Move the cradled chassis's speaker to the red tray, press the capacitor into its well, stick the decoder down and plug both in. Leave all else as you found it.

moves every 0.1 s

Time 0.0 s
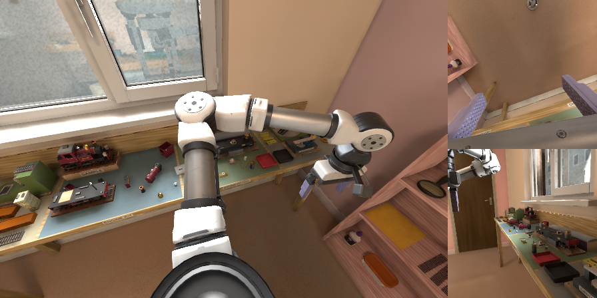C544 R574612314500600500401500486110e484555330

hold
B505498500
B517493500
B532487500
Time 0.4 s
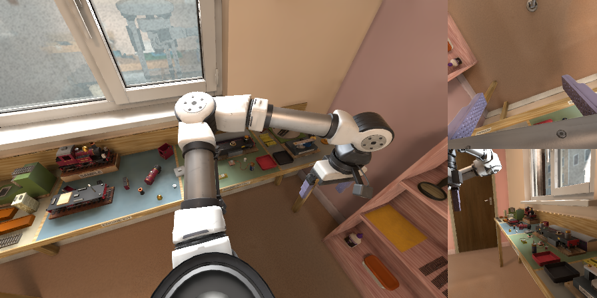C544 R574612315500600501401500486110e484555330

B543482499
B545481499
B538484500
B524490500
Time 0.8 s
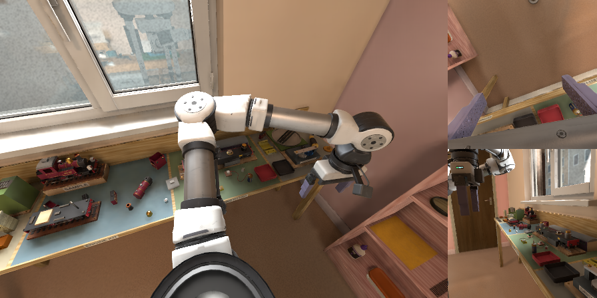C544 R574613314500600500401500486110e484554328

hold
hold
hold
hold
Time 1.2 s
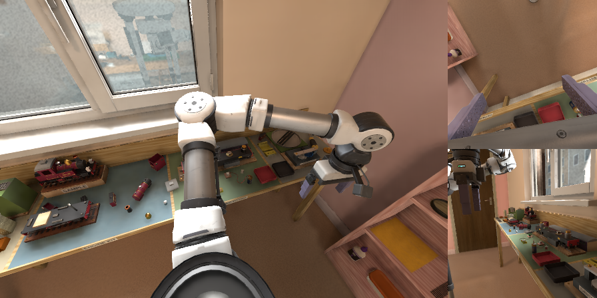C544 R574612314500600500401500486110e484555331

hold
hold
hold
R497501504500492500460
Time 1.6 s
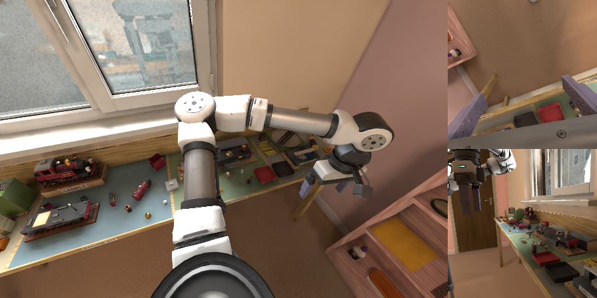C544 R574612314500600500401500486110e484555331

R492503510500484500460
R484505519500479500460
R477507526500479500460
R471509534500479500460
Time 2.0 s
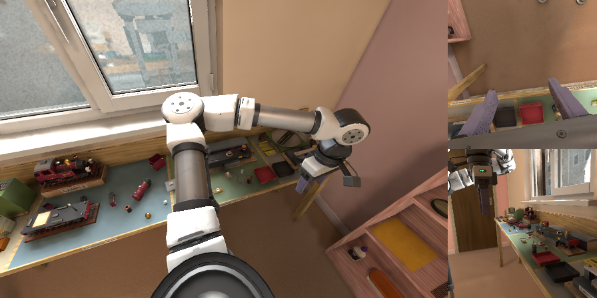C544 R567615323500600500409500458070e477554329

R468510538500480500461
R466510540500480500500
R465510540500480500500
R466510540500479500500
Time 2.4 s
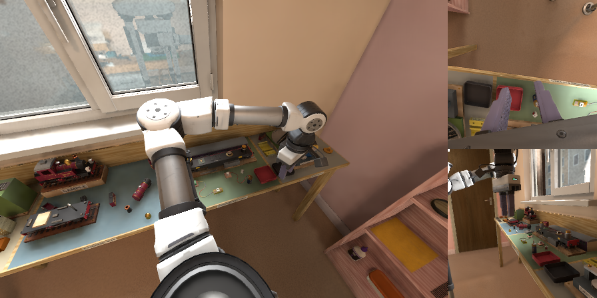C544 R553619340500600500425500434034e464556326

R466511540500479500500
R466511540500480500500
R466510540500480501500
R466510540500480501500
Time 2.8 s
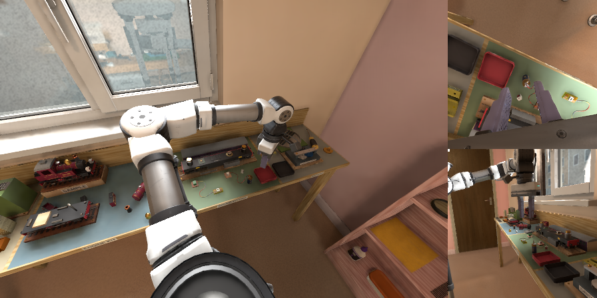C544 R539623356500600500447500415034e456559323

R466510540501479500500
R466511540501479500500
R466511540500479500500
R466511540500480500500
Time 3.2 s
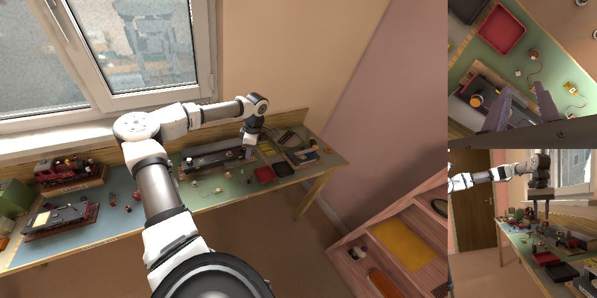C544 R525628373500600499475500403034e451562321

R466510540501480500500
R466510539501480501500
R468511538500480501500
R472516534500480500500
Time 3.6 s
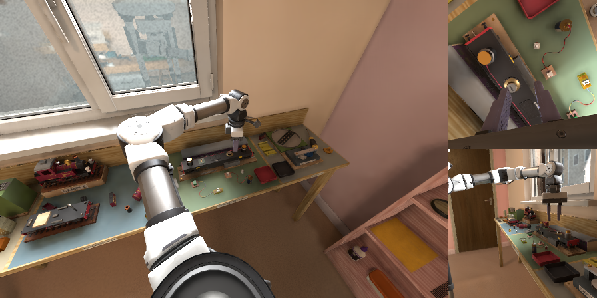C544 R512632389500600499503499400034e451565322

R478520527501479500500
R487520516501479500500
R495514507500481500500
R499508501500488500500
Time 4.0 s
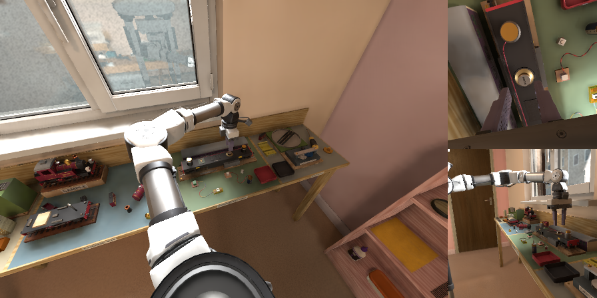C544 R507639395500600499530499405034e452569323

R500503500
hold
hold
R500503499
R500508499
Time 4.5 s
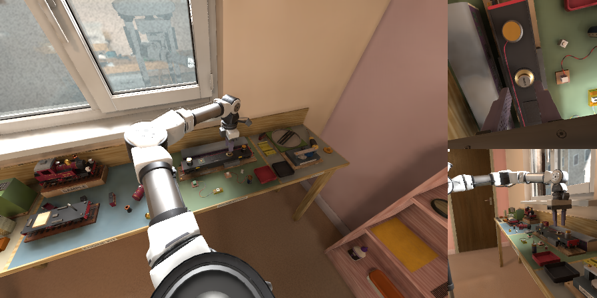C544 R507640395500600500532500405034e452570323

R501515498500501501500
R501518498
R501517498
R500513499
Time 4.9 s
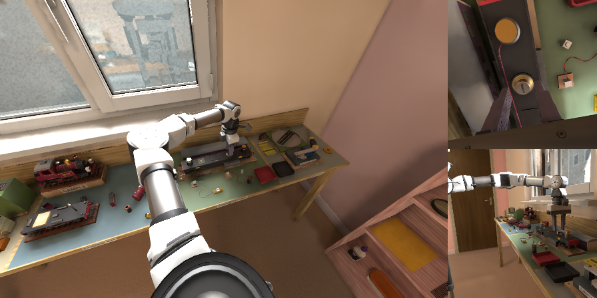C544 R507646394499600500531500405034e452573324

R500507500
hold
R500500500
R500500500500500500466
hold
R500501500
hold
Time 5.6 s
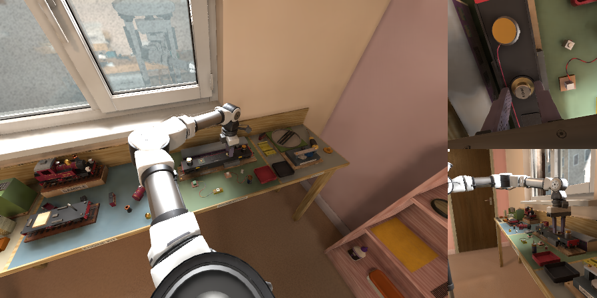C544 R508648394500600500531500405034e452574324

hold
hold
hold
hold
R500494500
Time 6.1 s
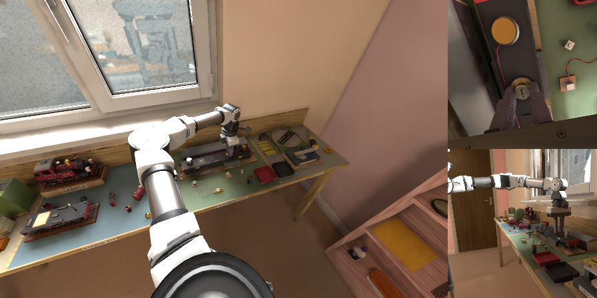C544 R508648394500600500531500405020e452574324

R500488500
R500481500
R502476499
R511470495
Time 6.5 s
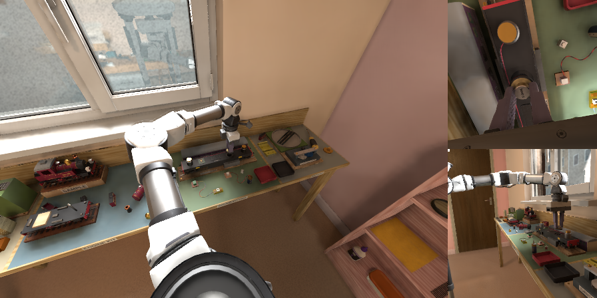C544 R508640394500600500531500405020e452570323

R522469489
R536480483
R545494478
R549502476
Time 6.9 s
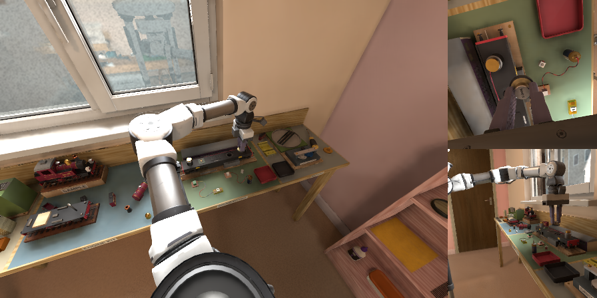C544 R523633386499600500531500405020e456565324

R549504476
R548508477
R545514478
R539522480
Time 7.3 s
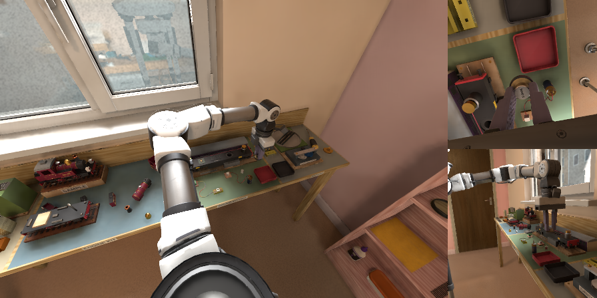C544 R540636378499600500531500405020e465565328

R532529484
R522535489
R514536493
R506529497
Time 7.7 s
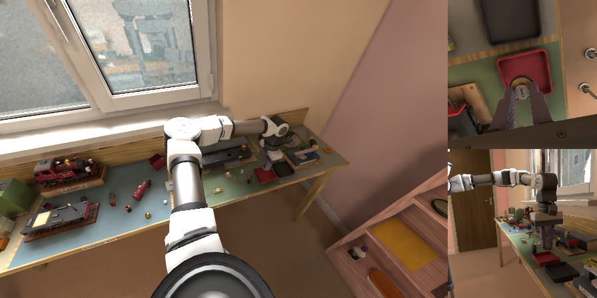C544 R550651372500600500531500405020e471572331

R502519499
R500509500
hold
hold
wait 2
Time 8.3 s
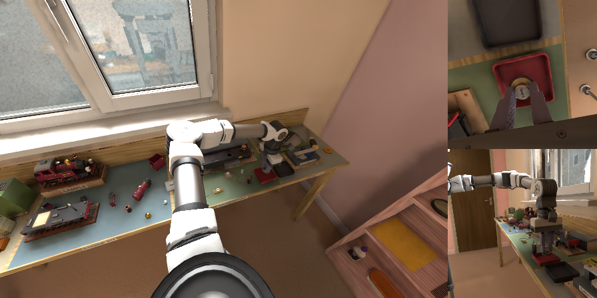C544 R551655372500600500531500405020e472575332

R500504499
R500507497
R500511497
R500511499
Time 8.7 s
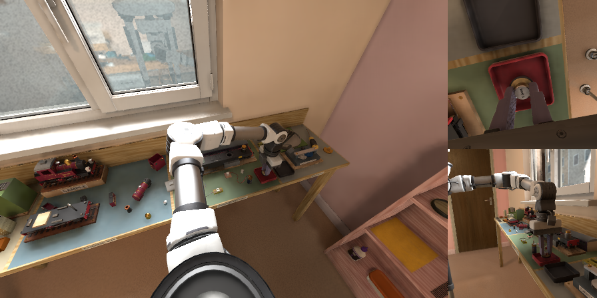C544 R551658371500600500531500405020e472576332

R501511500
R501509500500500500510
R500506500500500500509
hold
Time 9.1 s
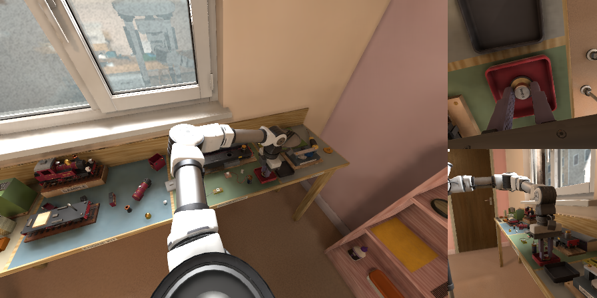C544 R551661371500600500531500405030e473578332

hold
hold
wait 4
R500493500
R500485500
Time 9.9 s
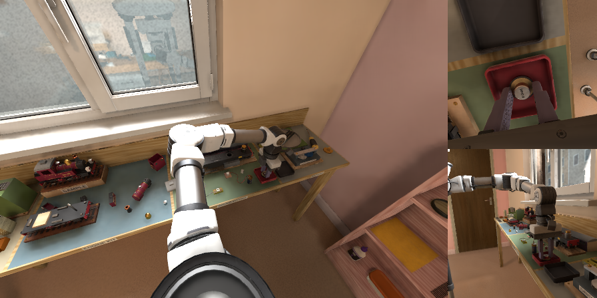C544 R551661371500600500531500405029e473577332

R498471499
R493462496
R478462489
R465472482500500500503
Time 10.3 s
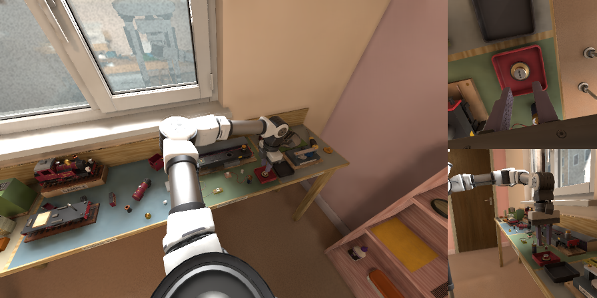C544 R547647369500600500531500405029e467569330

R458488479
R460501480
R472510486
R485511492
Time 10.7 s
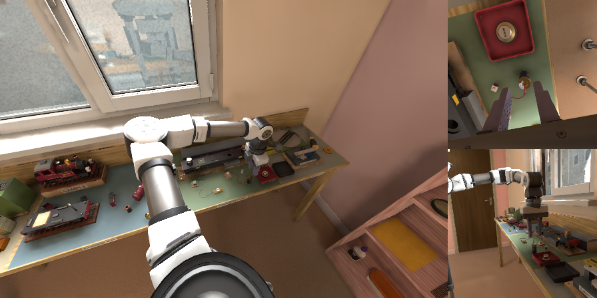C544 R532645362500600500531501405032e452566323

R495508497
hold
hold
hold
R501506500
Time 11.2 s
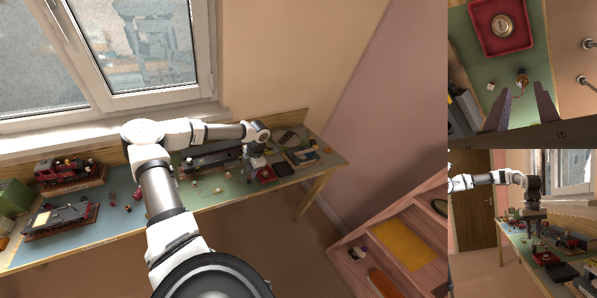C544 R530647361500600500531500405032e451567322

R501512500
R501517500
R501518500
R500517500
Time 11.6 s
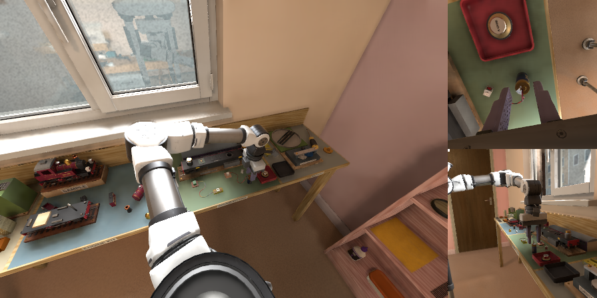C544 R531653361500600500531500405032e452570323

R500515500
R500509500
hold
hold
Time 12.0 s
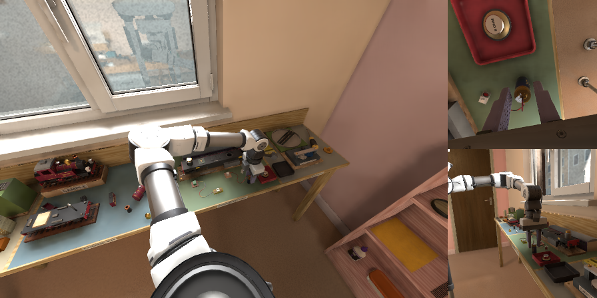C544 R531657361500600500531500405032e453572324

R500500500500500499468
hold
R500501500
hold
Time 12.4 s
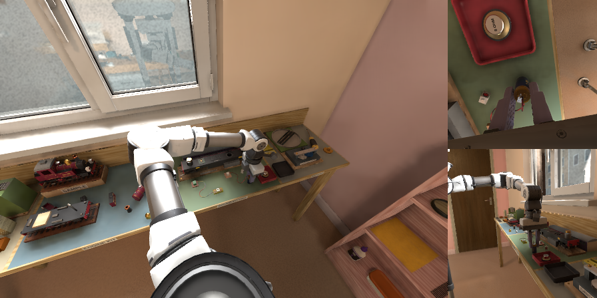C544 R531658361500600500531500405021e452572324

hold
hold
R500495500
R500488500
R499475502
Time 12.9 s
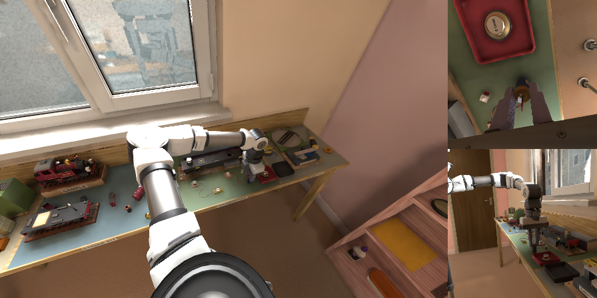C544 R531656361500600500531500405020e452571323

R497465505
R490461513
R484463523
R477473533
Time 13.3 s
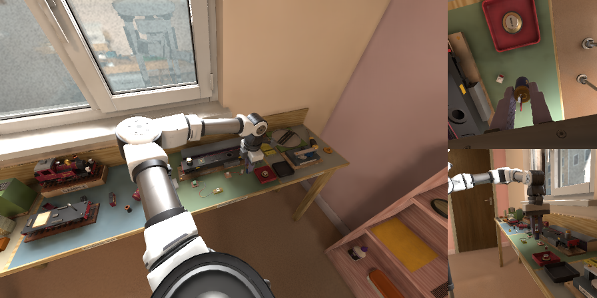C544 R527641366500600500531500405020e450564321

R472485539
R469495543
R469500543
R472501539
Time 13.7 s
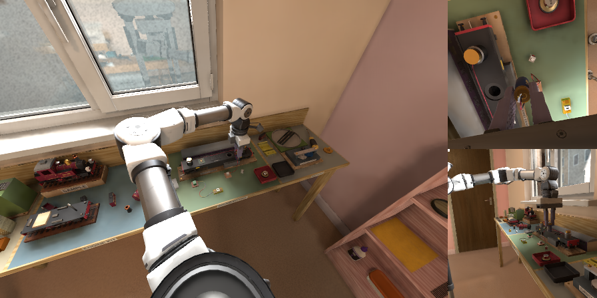C544 R516637383501600499531499405020e450565321

R475501534
R483503524
R491505514
R496504505
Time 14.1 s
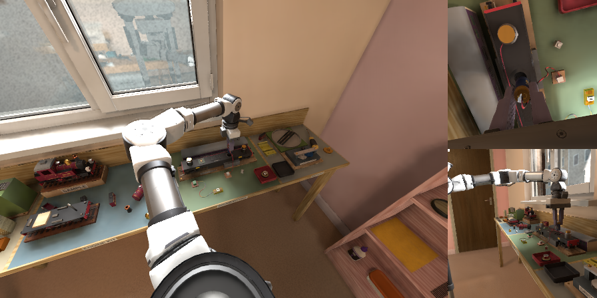C544 R508638394500600500531499405020e452568323

hold
R500500500
hold
hold
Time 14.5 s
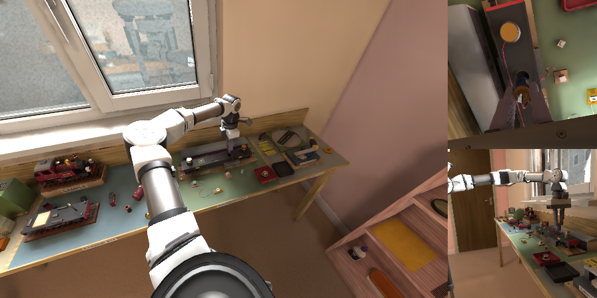C544 R508638394500600500531500405020e452568323

hold
R500504500
R500509500
R501512500
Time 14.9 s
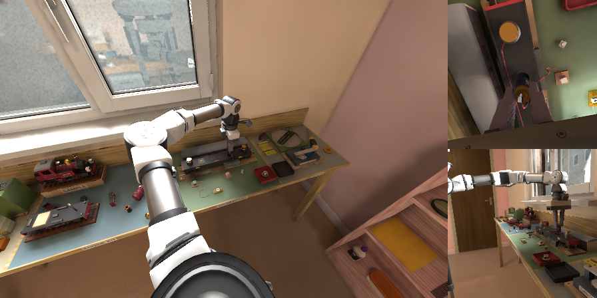C544 R508641394500600500531500405020e452569323

R501513500
R500512500
R500511500
R500511500
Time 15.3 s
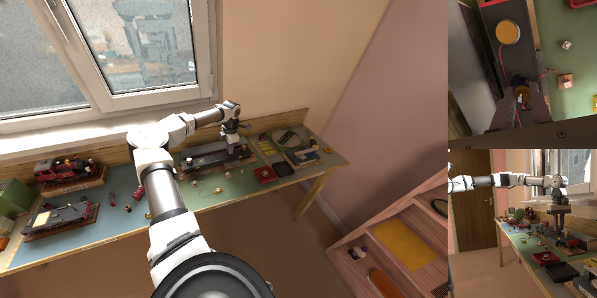C544 R508646394500600500531500405020e452572324

R500511500
R500512500
R500511500
R500513500
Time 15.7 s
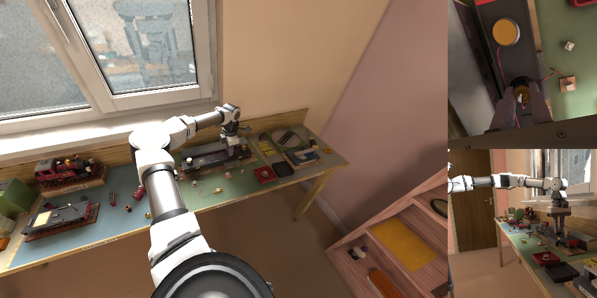C544 R508648395500600500531500405020e453574325

R500517500
hold
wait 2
R500509500
R500503500500500500512
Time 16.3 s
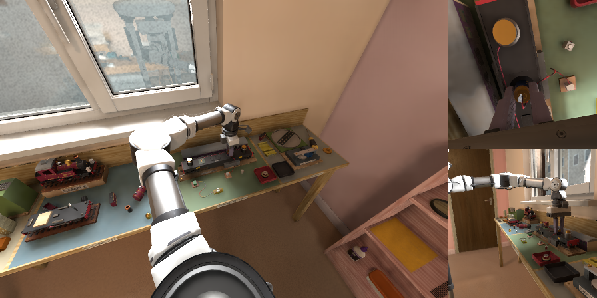C544 R508648395500600500531500405020e453574325

R500501500
hold
hold
hold
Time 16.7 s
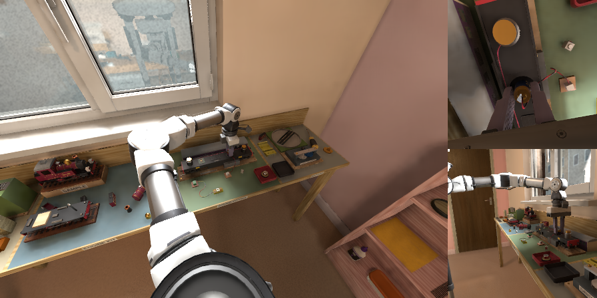C544 R508648394500600500531500405031e452573324

hold
R500499500
R500494500
R500488499
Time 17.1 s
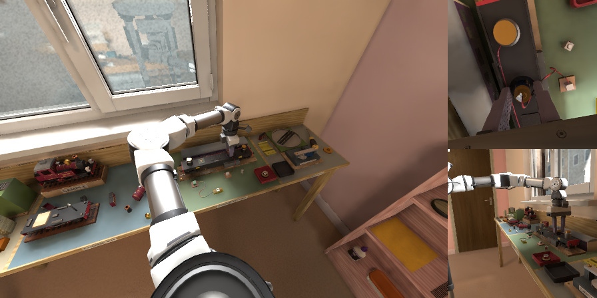C544 R508647394500600500531500405032e452573324

R499477496
R497472490
R491480475
R487495459
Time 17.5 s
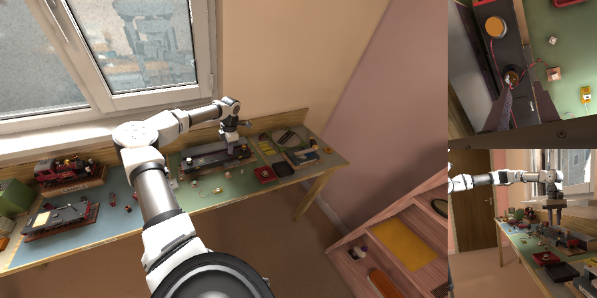C544 R505639387500600501531501405032e448567320

R484503450
R485505448
R485506448
R485507449
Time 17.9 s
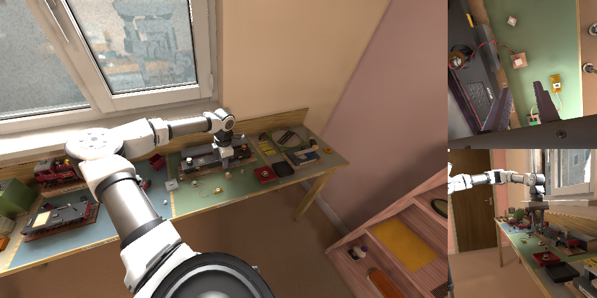C544 R499640366500600501531501405032e434563308

R486511452
R487517457
R490525468
R494530480
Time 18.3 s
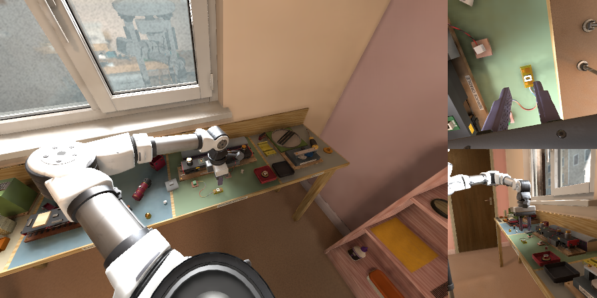C544 R494648351500600501531501405032e425563298

R497526490
R499518496
R500508499
hold
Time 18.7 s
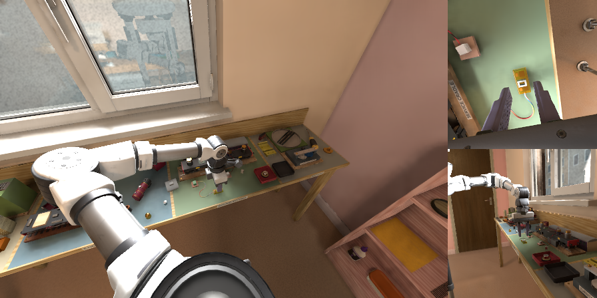C544 R494655349500600500531500405032e424567298

hold
hold
R500504500
R499509500500501500500
R499515500
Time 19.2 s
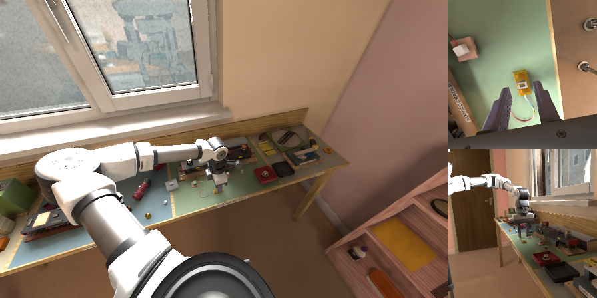C544 R493657349500600500530500405032e424568298

R499519500
R500518500
R500514500
R500507500
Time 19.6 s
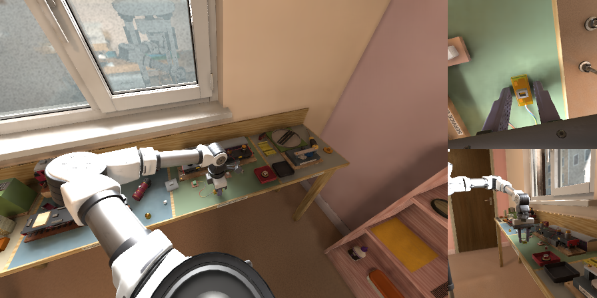C544 R493663349500600500530500405032e424572300

hold
hold
R500500500500500500468
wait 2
R500501500
hold
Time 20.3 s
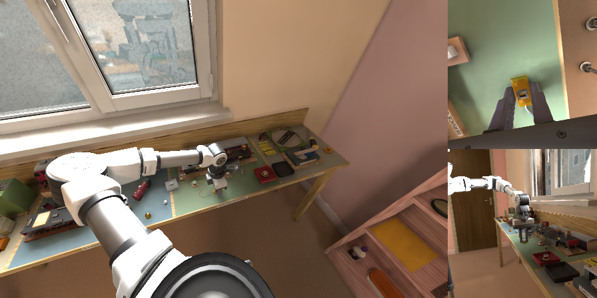C544 R493664349500600500530500405021e424572300

hold
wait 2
R500495500
R500488500
R500476501
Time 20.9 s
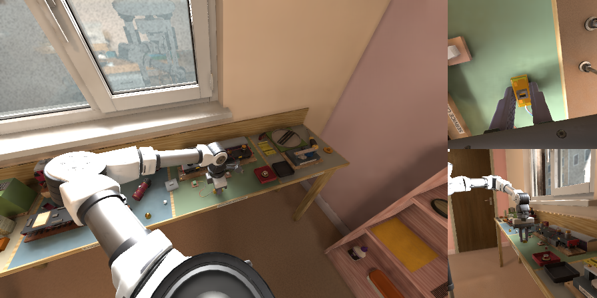C544 R493662349500600500530500405021e424571299

R500466505
R498461515
R497463528
R496474540
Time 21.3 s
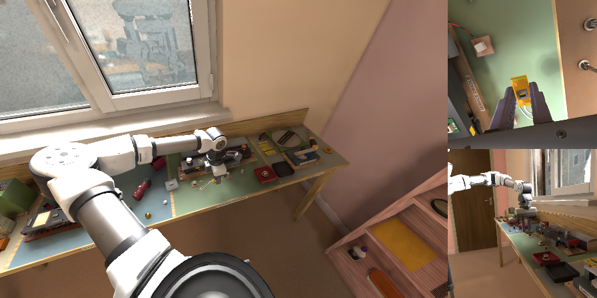C544 R493647355500600500530500405021e426564299

R496487548
R495496552
R495500552
R495501548
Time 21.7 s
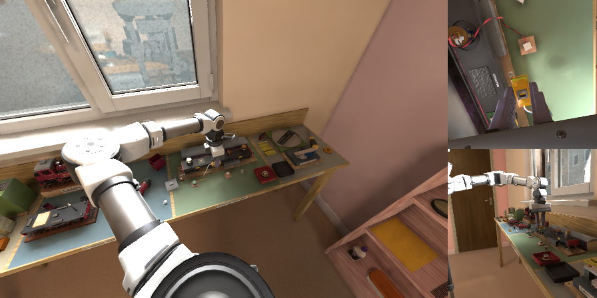C544 R491644375501600500530499405021e433566308

R496501541
R497503528
R498505517
R499505507
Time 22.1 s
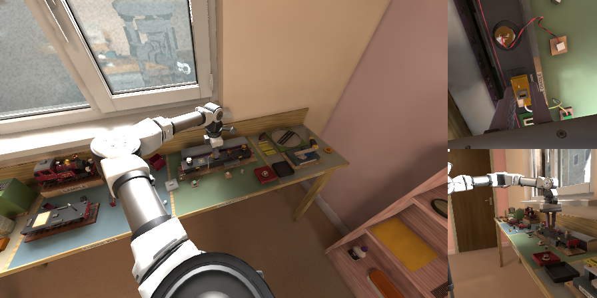C544 R490645388500600500530500405021e439569314

hold
hold
hold
R500503500
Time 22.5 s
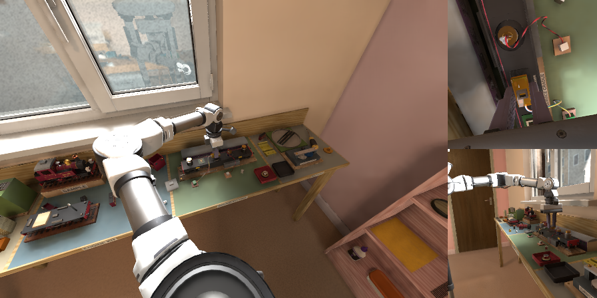C544 R490645388500600500530500405021e439570315

R500507500
R500510500
R500510500
R500510500
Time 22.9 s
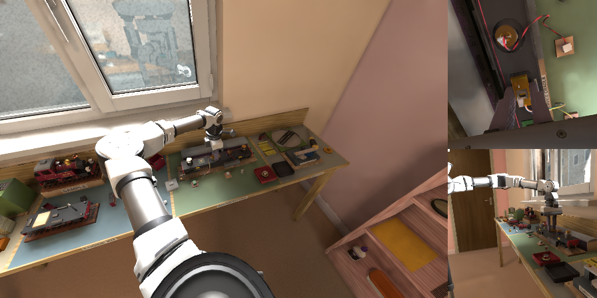C544 R490649388500600500530500405021e440571315

R500510500
R500514500
R499517500
hold
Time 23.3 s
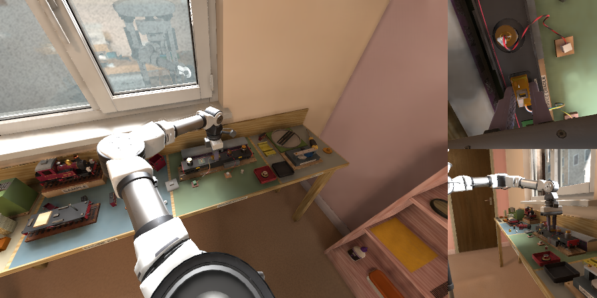C544 R490649389500600500530500405021e440572316

R499518500
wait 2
R500510500
R500503500499500500512
R500501500
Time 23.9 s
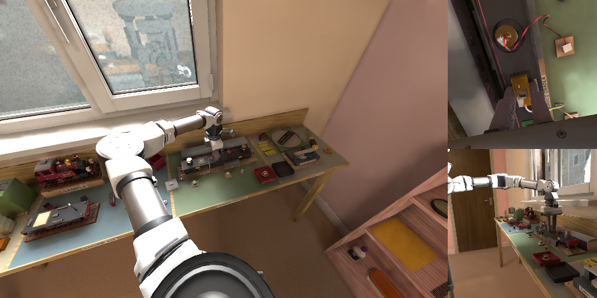C544 R490648389500600500530500405021e440572315

hold
hold
hold
hold
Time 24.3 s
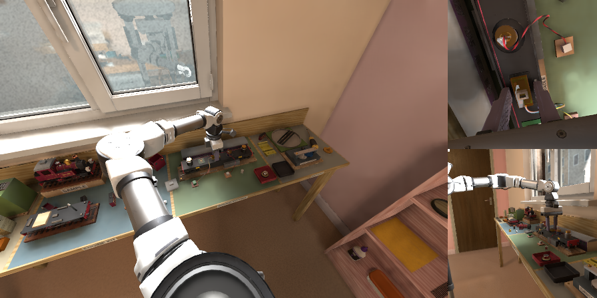C544 R490649388500600500530500405033e440572315

R499499500
R499494500
R499488499
R495481492
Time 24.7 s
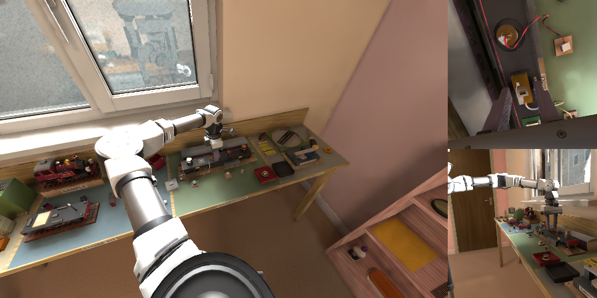C544 R490646388500600500530500405033e440570315

R488479484
R478485472500499500500
R470494463500498500500
R466500458500497500500
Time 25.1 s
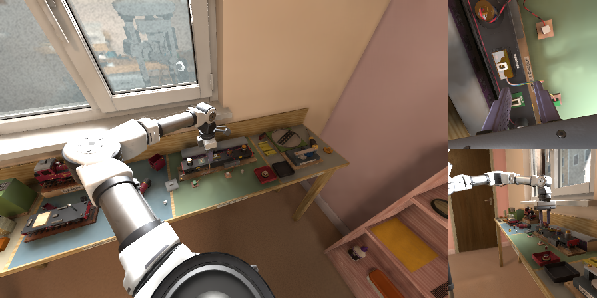C544 R484641380500600500531500405033e430565305

R467501458500497500497
R469507460
R472514465499498500500
R481525476499498500500
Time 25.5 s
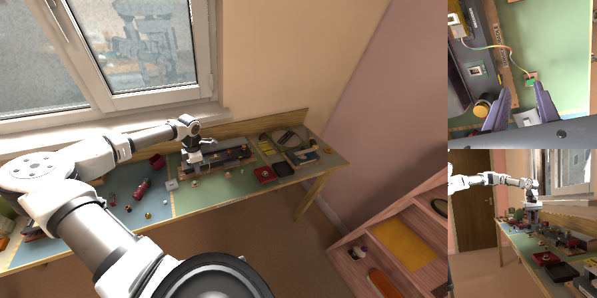C544 R470642364500600501534501406033e419563289

R490531487499498500500
R497528495500498500500
R498518498
R500509500
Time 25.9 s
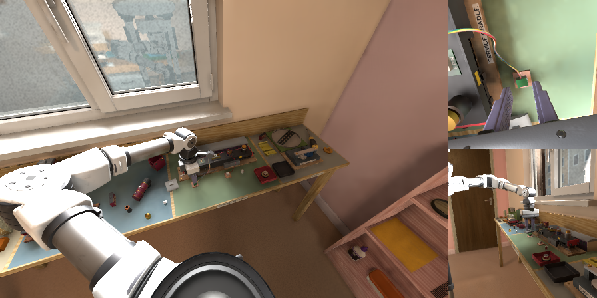C544 R466654359500600500537500407030e417568287

R500503500
hold
hold
R500506501500498500500e500508502
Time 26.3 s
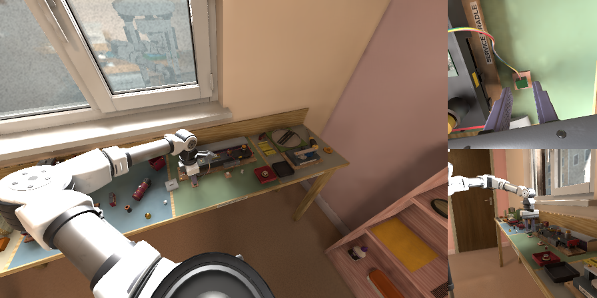C544 R466654359500600500537500407030e417568287

R500513501500497500500
R500518501500497500500
R500517500500497500500
R500511500
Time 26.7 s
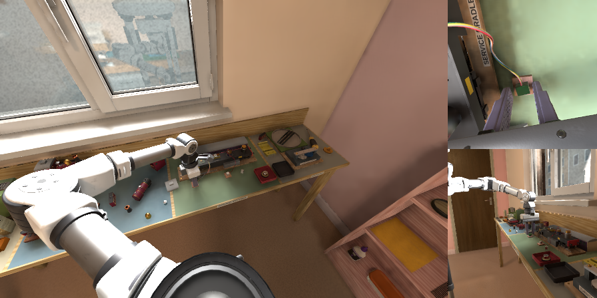C544 R466660359500600500541500409030e417573288

hold
R500501500
R500500500500500500470
hold
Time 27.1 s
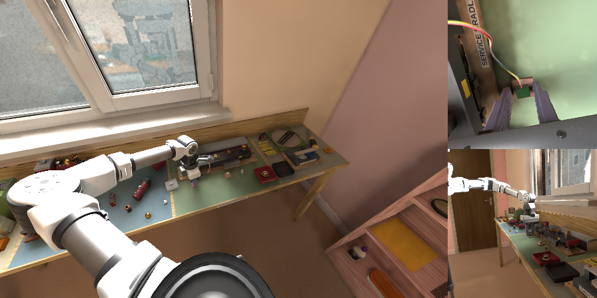C544 R466662359500600500542500409027e417573288

R500501500
hold
hold
hold
R500495501
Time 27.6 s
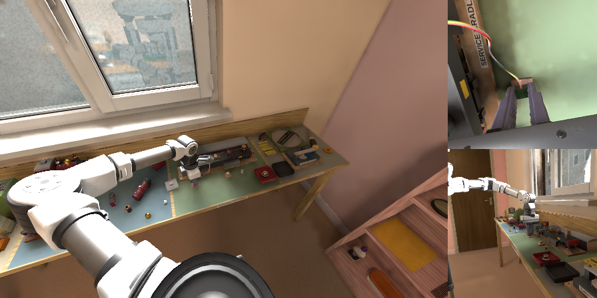C544 R466662359500600500542500409017e417573288

R500487501
R500475501500501500500
R500466501500502500500
R502459508500503500500
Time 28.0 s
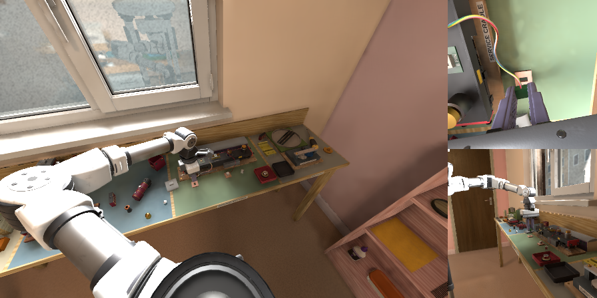C544 R466651359500600500540500408017e417568287

R505458518500504500500
R509469532500505500500
R512484543500505500500
R513496546500504500500
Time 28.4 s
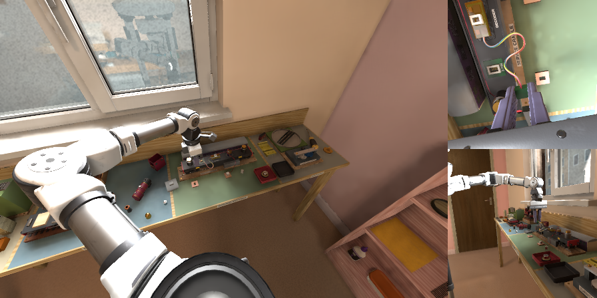C544 R470640373500600500534499406017e422564295

R511501541500504501500
R507505527
R503508513501502500500
R500507504
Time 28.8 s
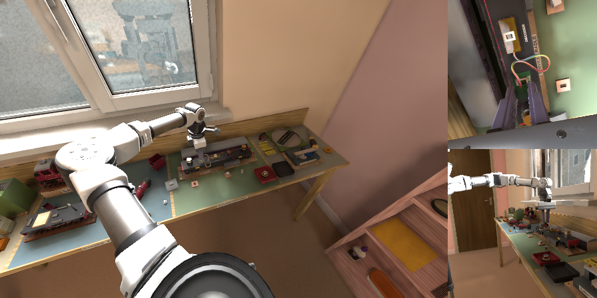C544 R473642383500600500531500405017e429567304

R500504501
hold
hold
R501504499
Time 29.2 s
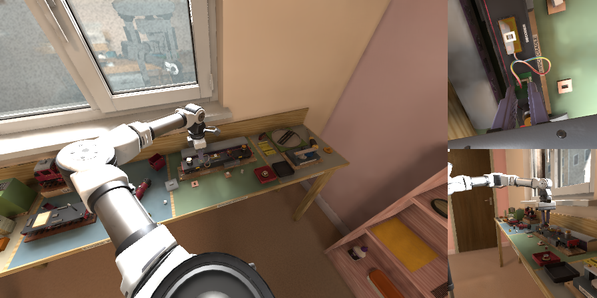C544 R473643383500600500531500405017e429568305

R501509499
R501512499
R501512500
R501512500
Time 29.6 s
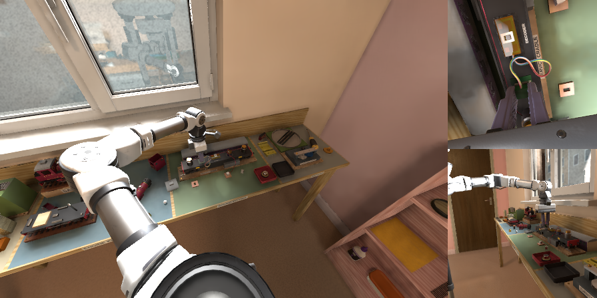C544 R473646383500600500531500405017e429570305

R500515500
R500519500
R500520500
hold
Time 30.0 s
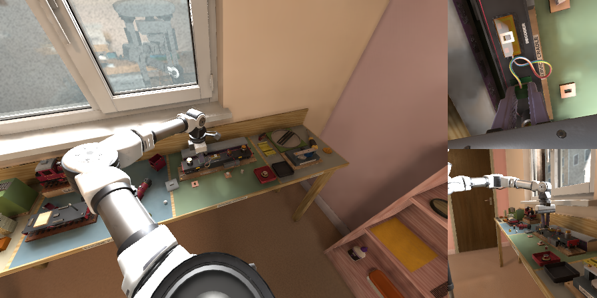C544 R473647384500600501531501405017e429571306

R500521500
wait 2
R501510500
R501501500
R501499500
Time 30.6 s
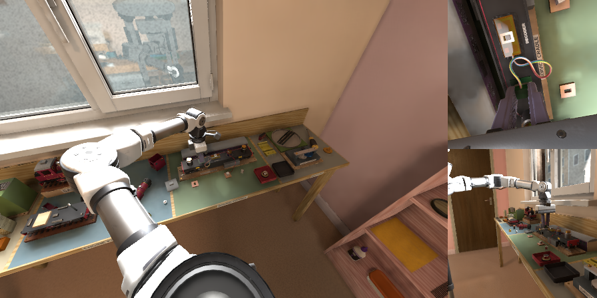C544 R473647383500600501531501405017e429570305

R501498500
hold
hold
R501498500500500500513
hold
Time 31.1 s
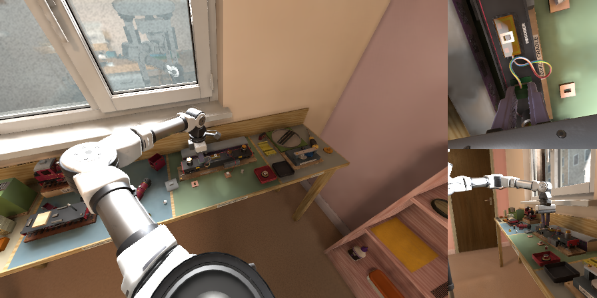C544 R473647383500600500531500405017e429570305

hold
hold
hold
hold
R499498500
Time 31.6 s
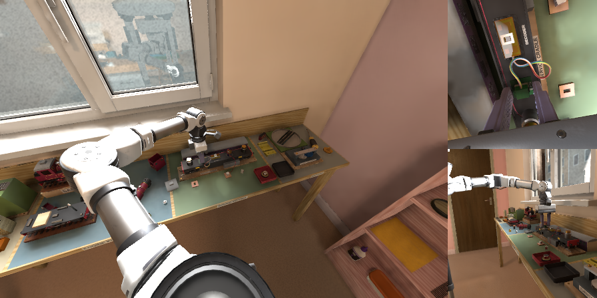C544 R473646383500600500531500405030e429570305

R499493500
R504486499
R513480496
R526481492500499500500
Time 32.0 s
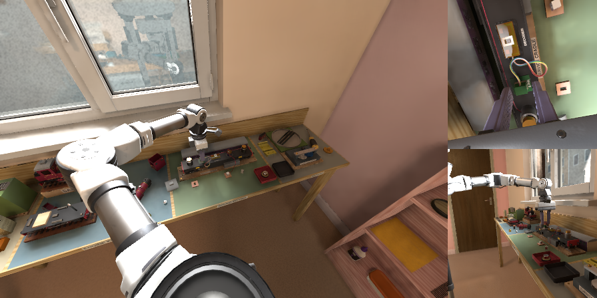C544 R475641382500600500531500405030e430567305

R538490487500497500500
R547498484499496500496
R550501483499496500500
R547506484500495500500
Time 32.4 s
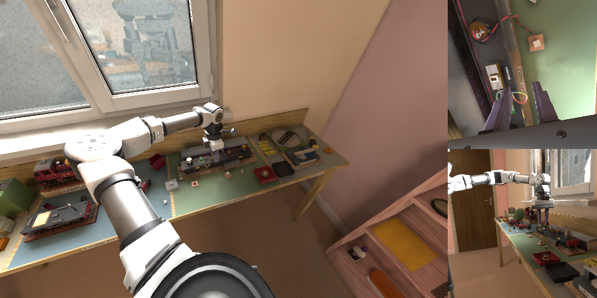C544 R493639376500600500535500406030e434564309

R540516486500495500500
R528526491500495499500
R515533495500496499500
R505530498500496500500
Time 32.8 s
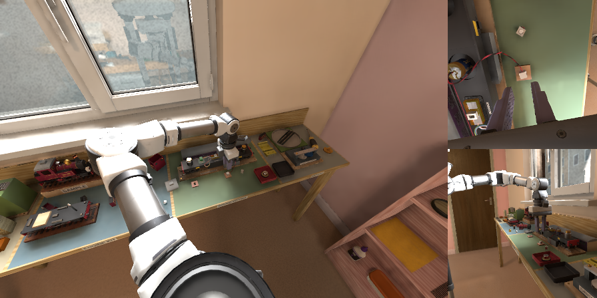C544 R505648372500600500541500409026e438567313

R501522499
R500512500500499500500
hold
R500501500
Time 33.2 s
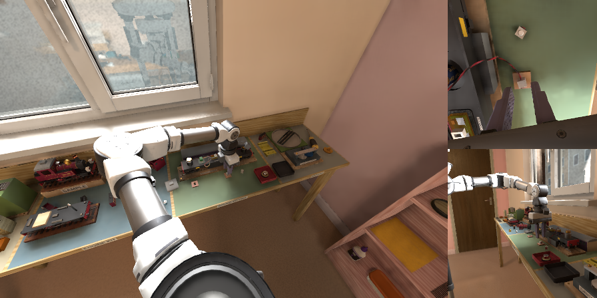C544 R505654371500600500544500410026e439570314

hold
hold
R500507500500497500500
R500514500500495500500
R500518500500496500500
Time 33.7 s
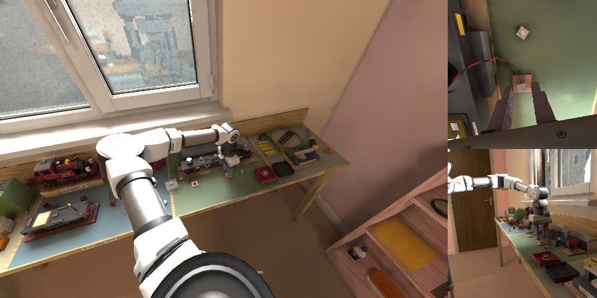C544 R505658371500600500547500412026e439572315

R499517501500497500500
R500511500
R500504500
hold
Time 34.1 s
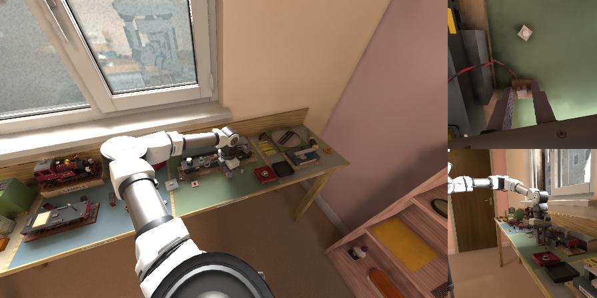C544 R505662371500600499549500413026e440574316

R499500500501500500474
hold
R500501500
hold
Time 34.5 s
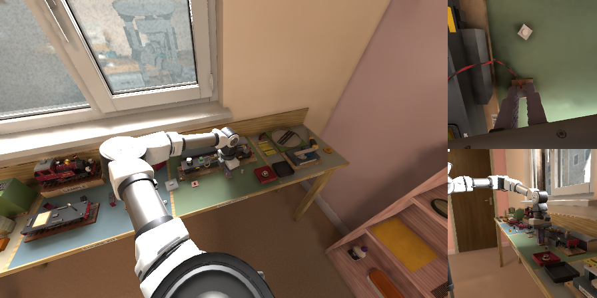C544 R505662371500600500549500413012e440574315

hold
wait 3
R500495500
R500488500
R500476500500501500500
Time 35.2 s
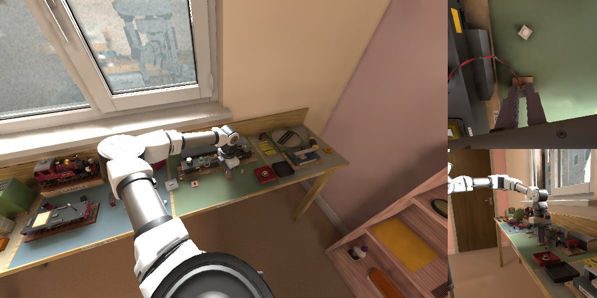C544 R505659371500600500549500413012e439573315

R500466501500503500500
R497457504499505500500
R492454509499507500500
R481463521500508500500
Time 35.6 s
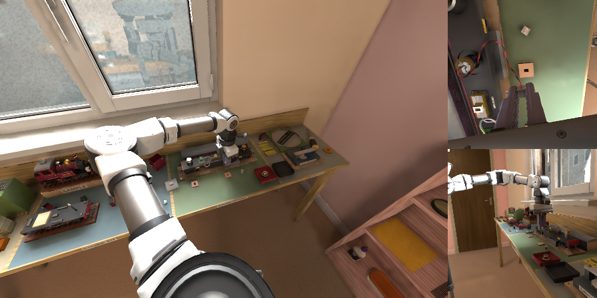C544 R503641374500600500542500409012e439565313

R472478530500508500500
R469492534500508500500
R473499530500507500500
R482505521500505500500
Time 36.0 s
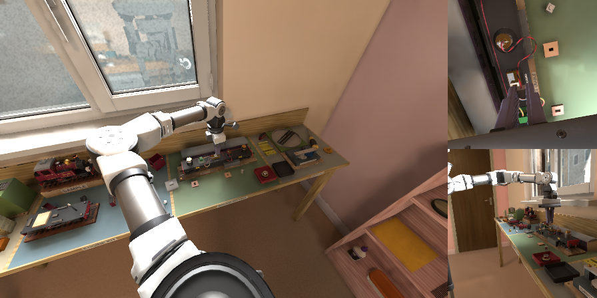C544 R491638387500600500532499405012e439565313

R490508511
R497507504
R499503501
hold
hold
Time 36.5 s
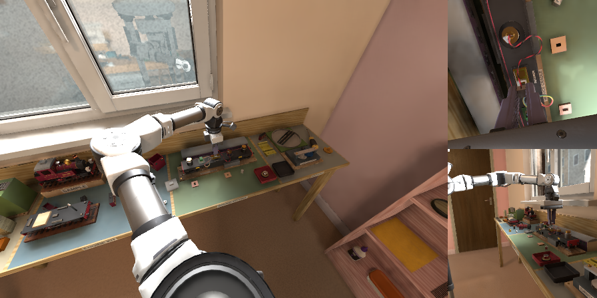C544 R490640388500600500531500405012e440567314

R500505500
R500509500
R500512500
R500512500
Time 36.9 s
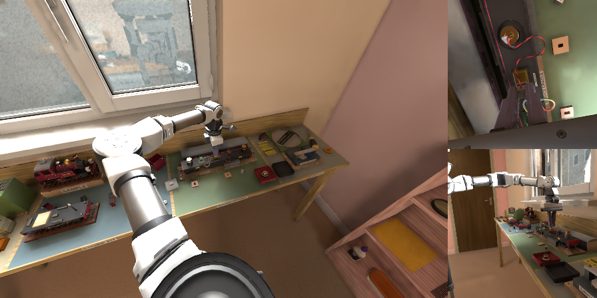C544 R490643389500600500531500405012e440569315

R500513500
R500516500
R500518500500500500500
R500520500
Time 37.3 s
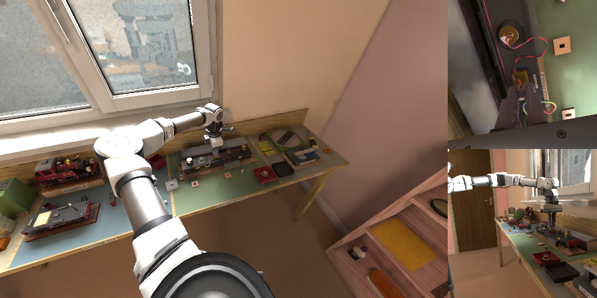C544 R490645389500600501531501405012e440570316

R500521500
hold
hold
R500511500
R500503500499500500514
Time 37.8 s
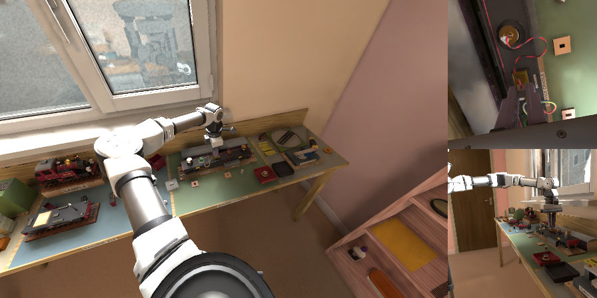C544 R490645389500600500531500405012e440570315

R500501500
hold
R500501500
hold
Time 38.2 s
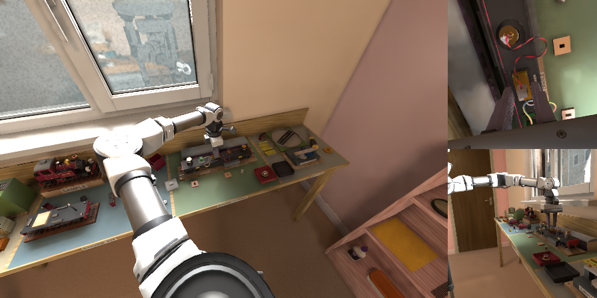C544 R490645388500600500531500405026e440570315

hold
R500499500500500500540
R500495500500500500540
R500489499500500500530
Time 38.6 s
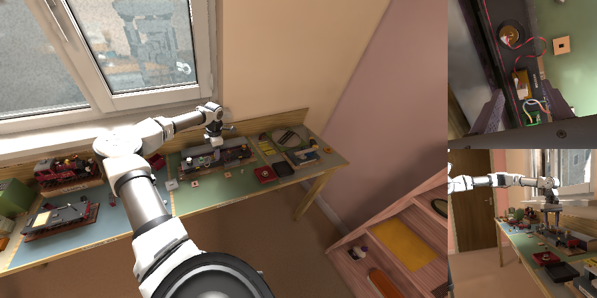C544 R490643388500600500531500405061e440569315

R502480494
R504472489
R506470483
R507474480
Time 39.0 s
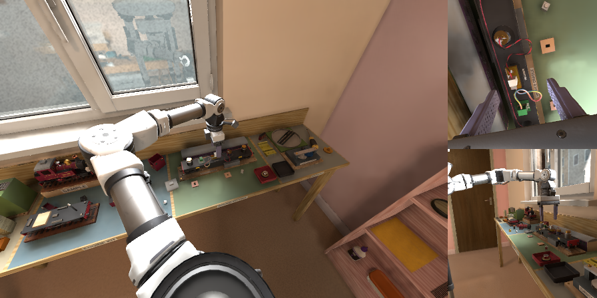C544 R491634384500600500531500405070e438563312

R505482482
R504488488
R502495494
hold
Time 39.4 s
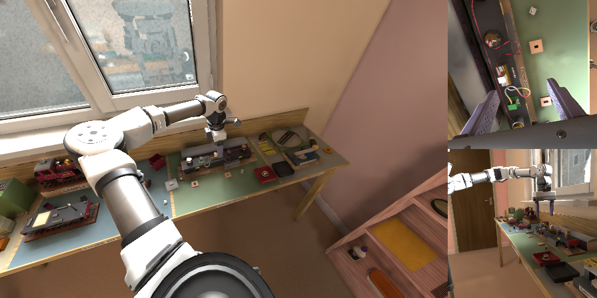C544 R493628379500600500531500405070e436559309

hold
hold
hold
hold
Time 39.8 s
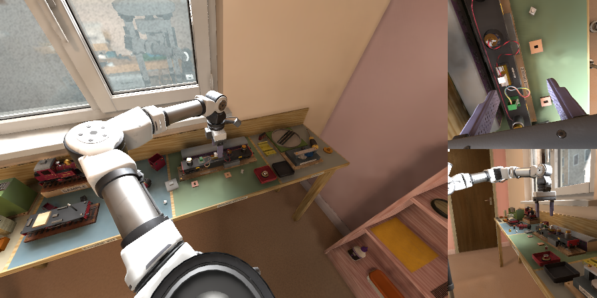C544 R493629379500600500531500405070e436559309

hold
hold
hold
hold
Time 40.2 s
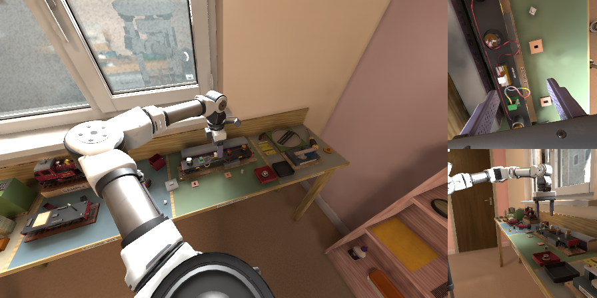C544 R493629379500600500531500405070e436559309

done
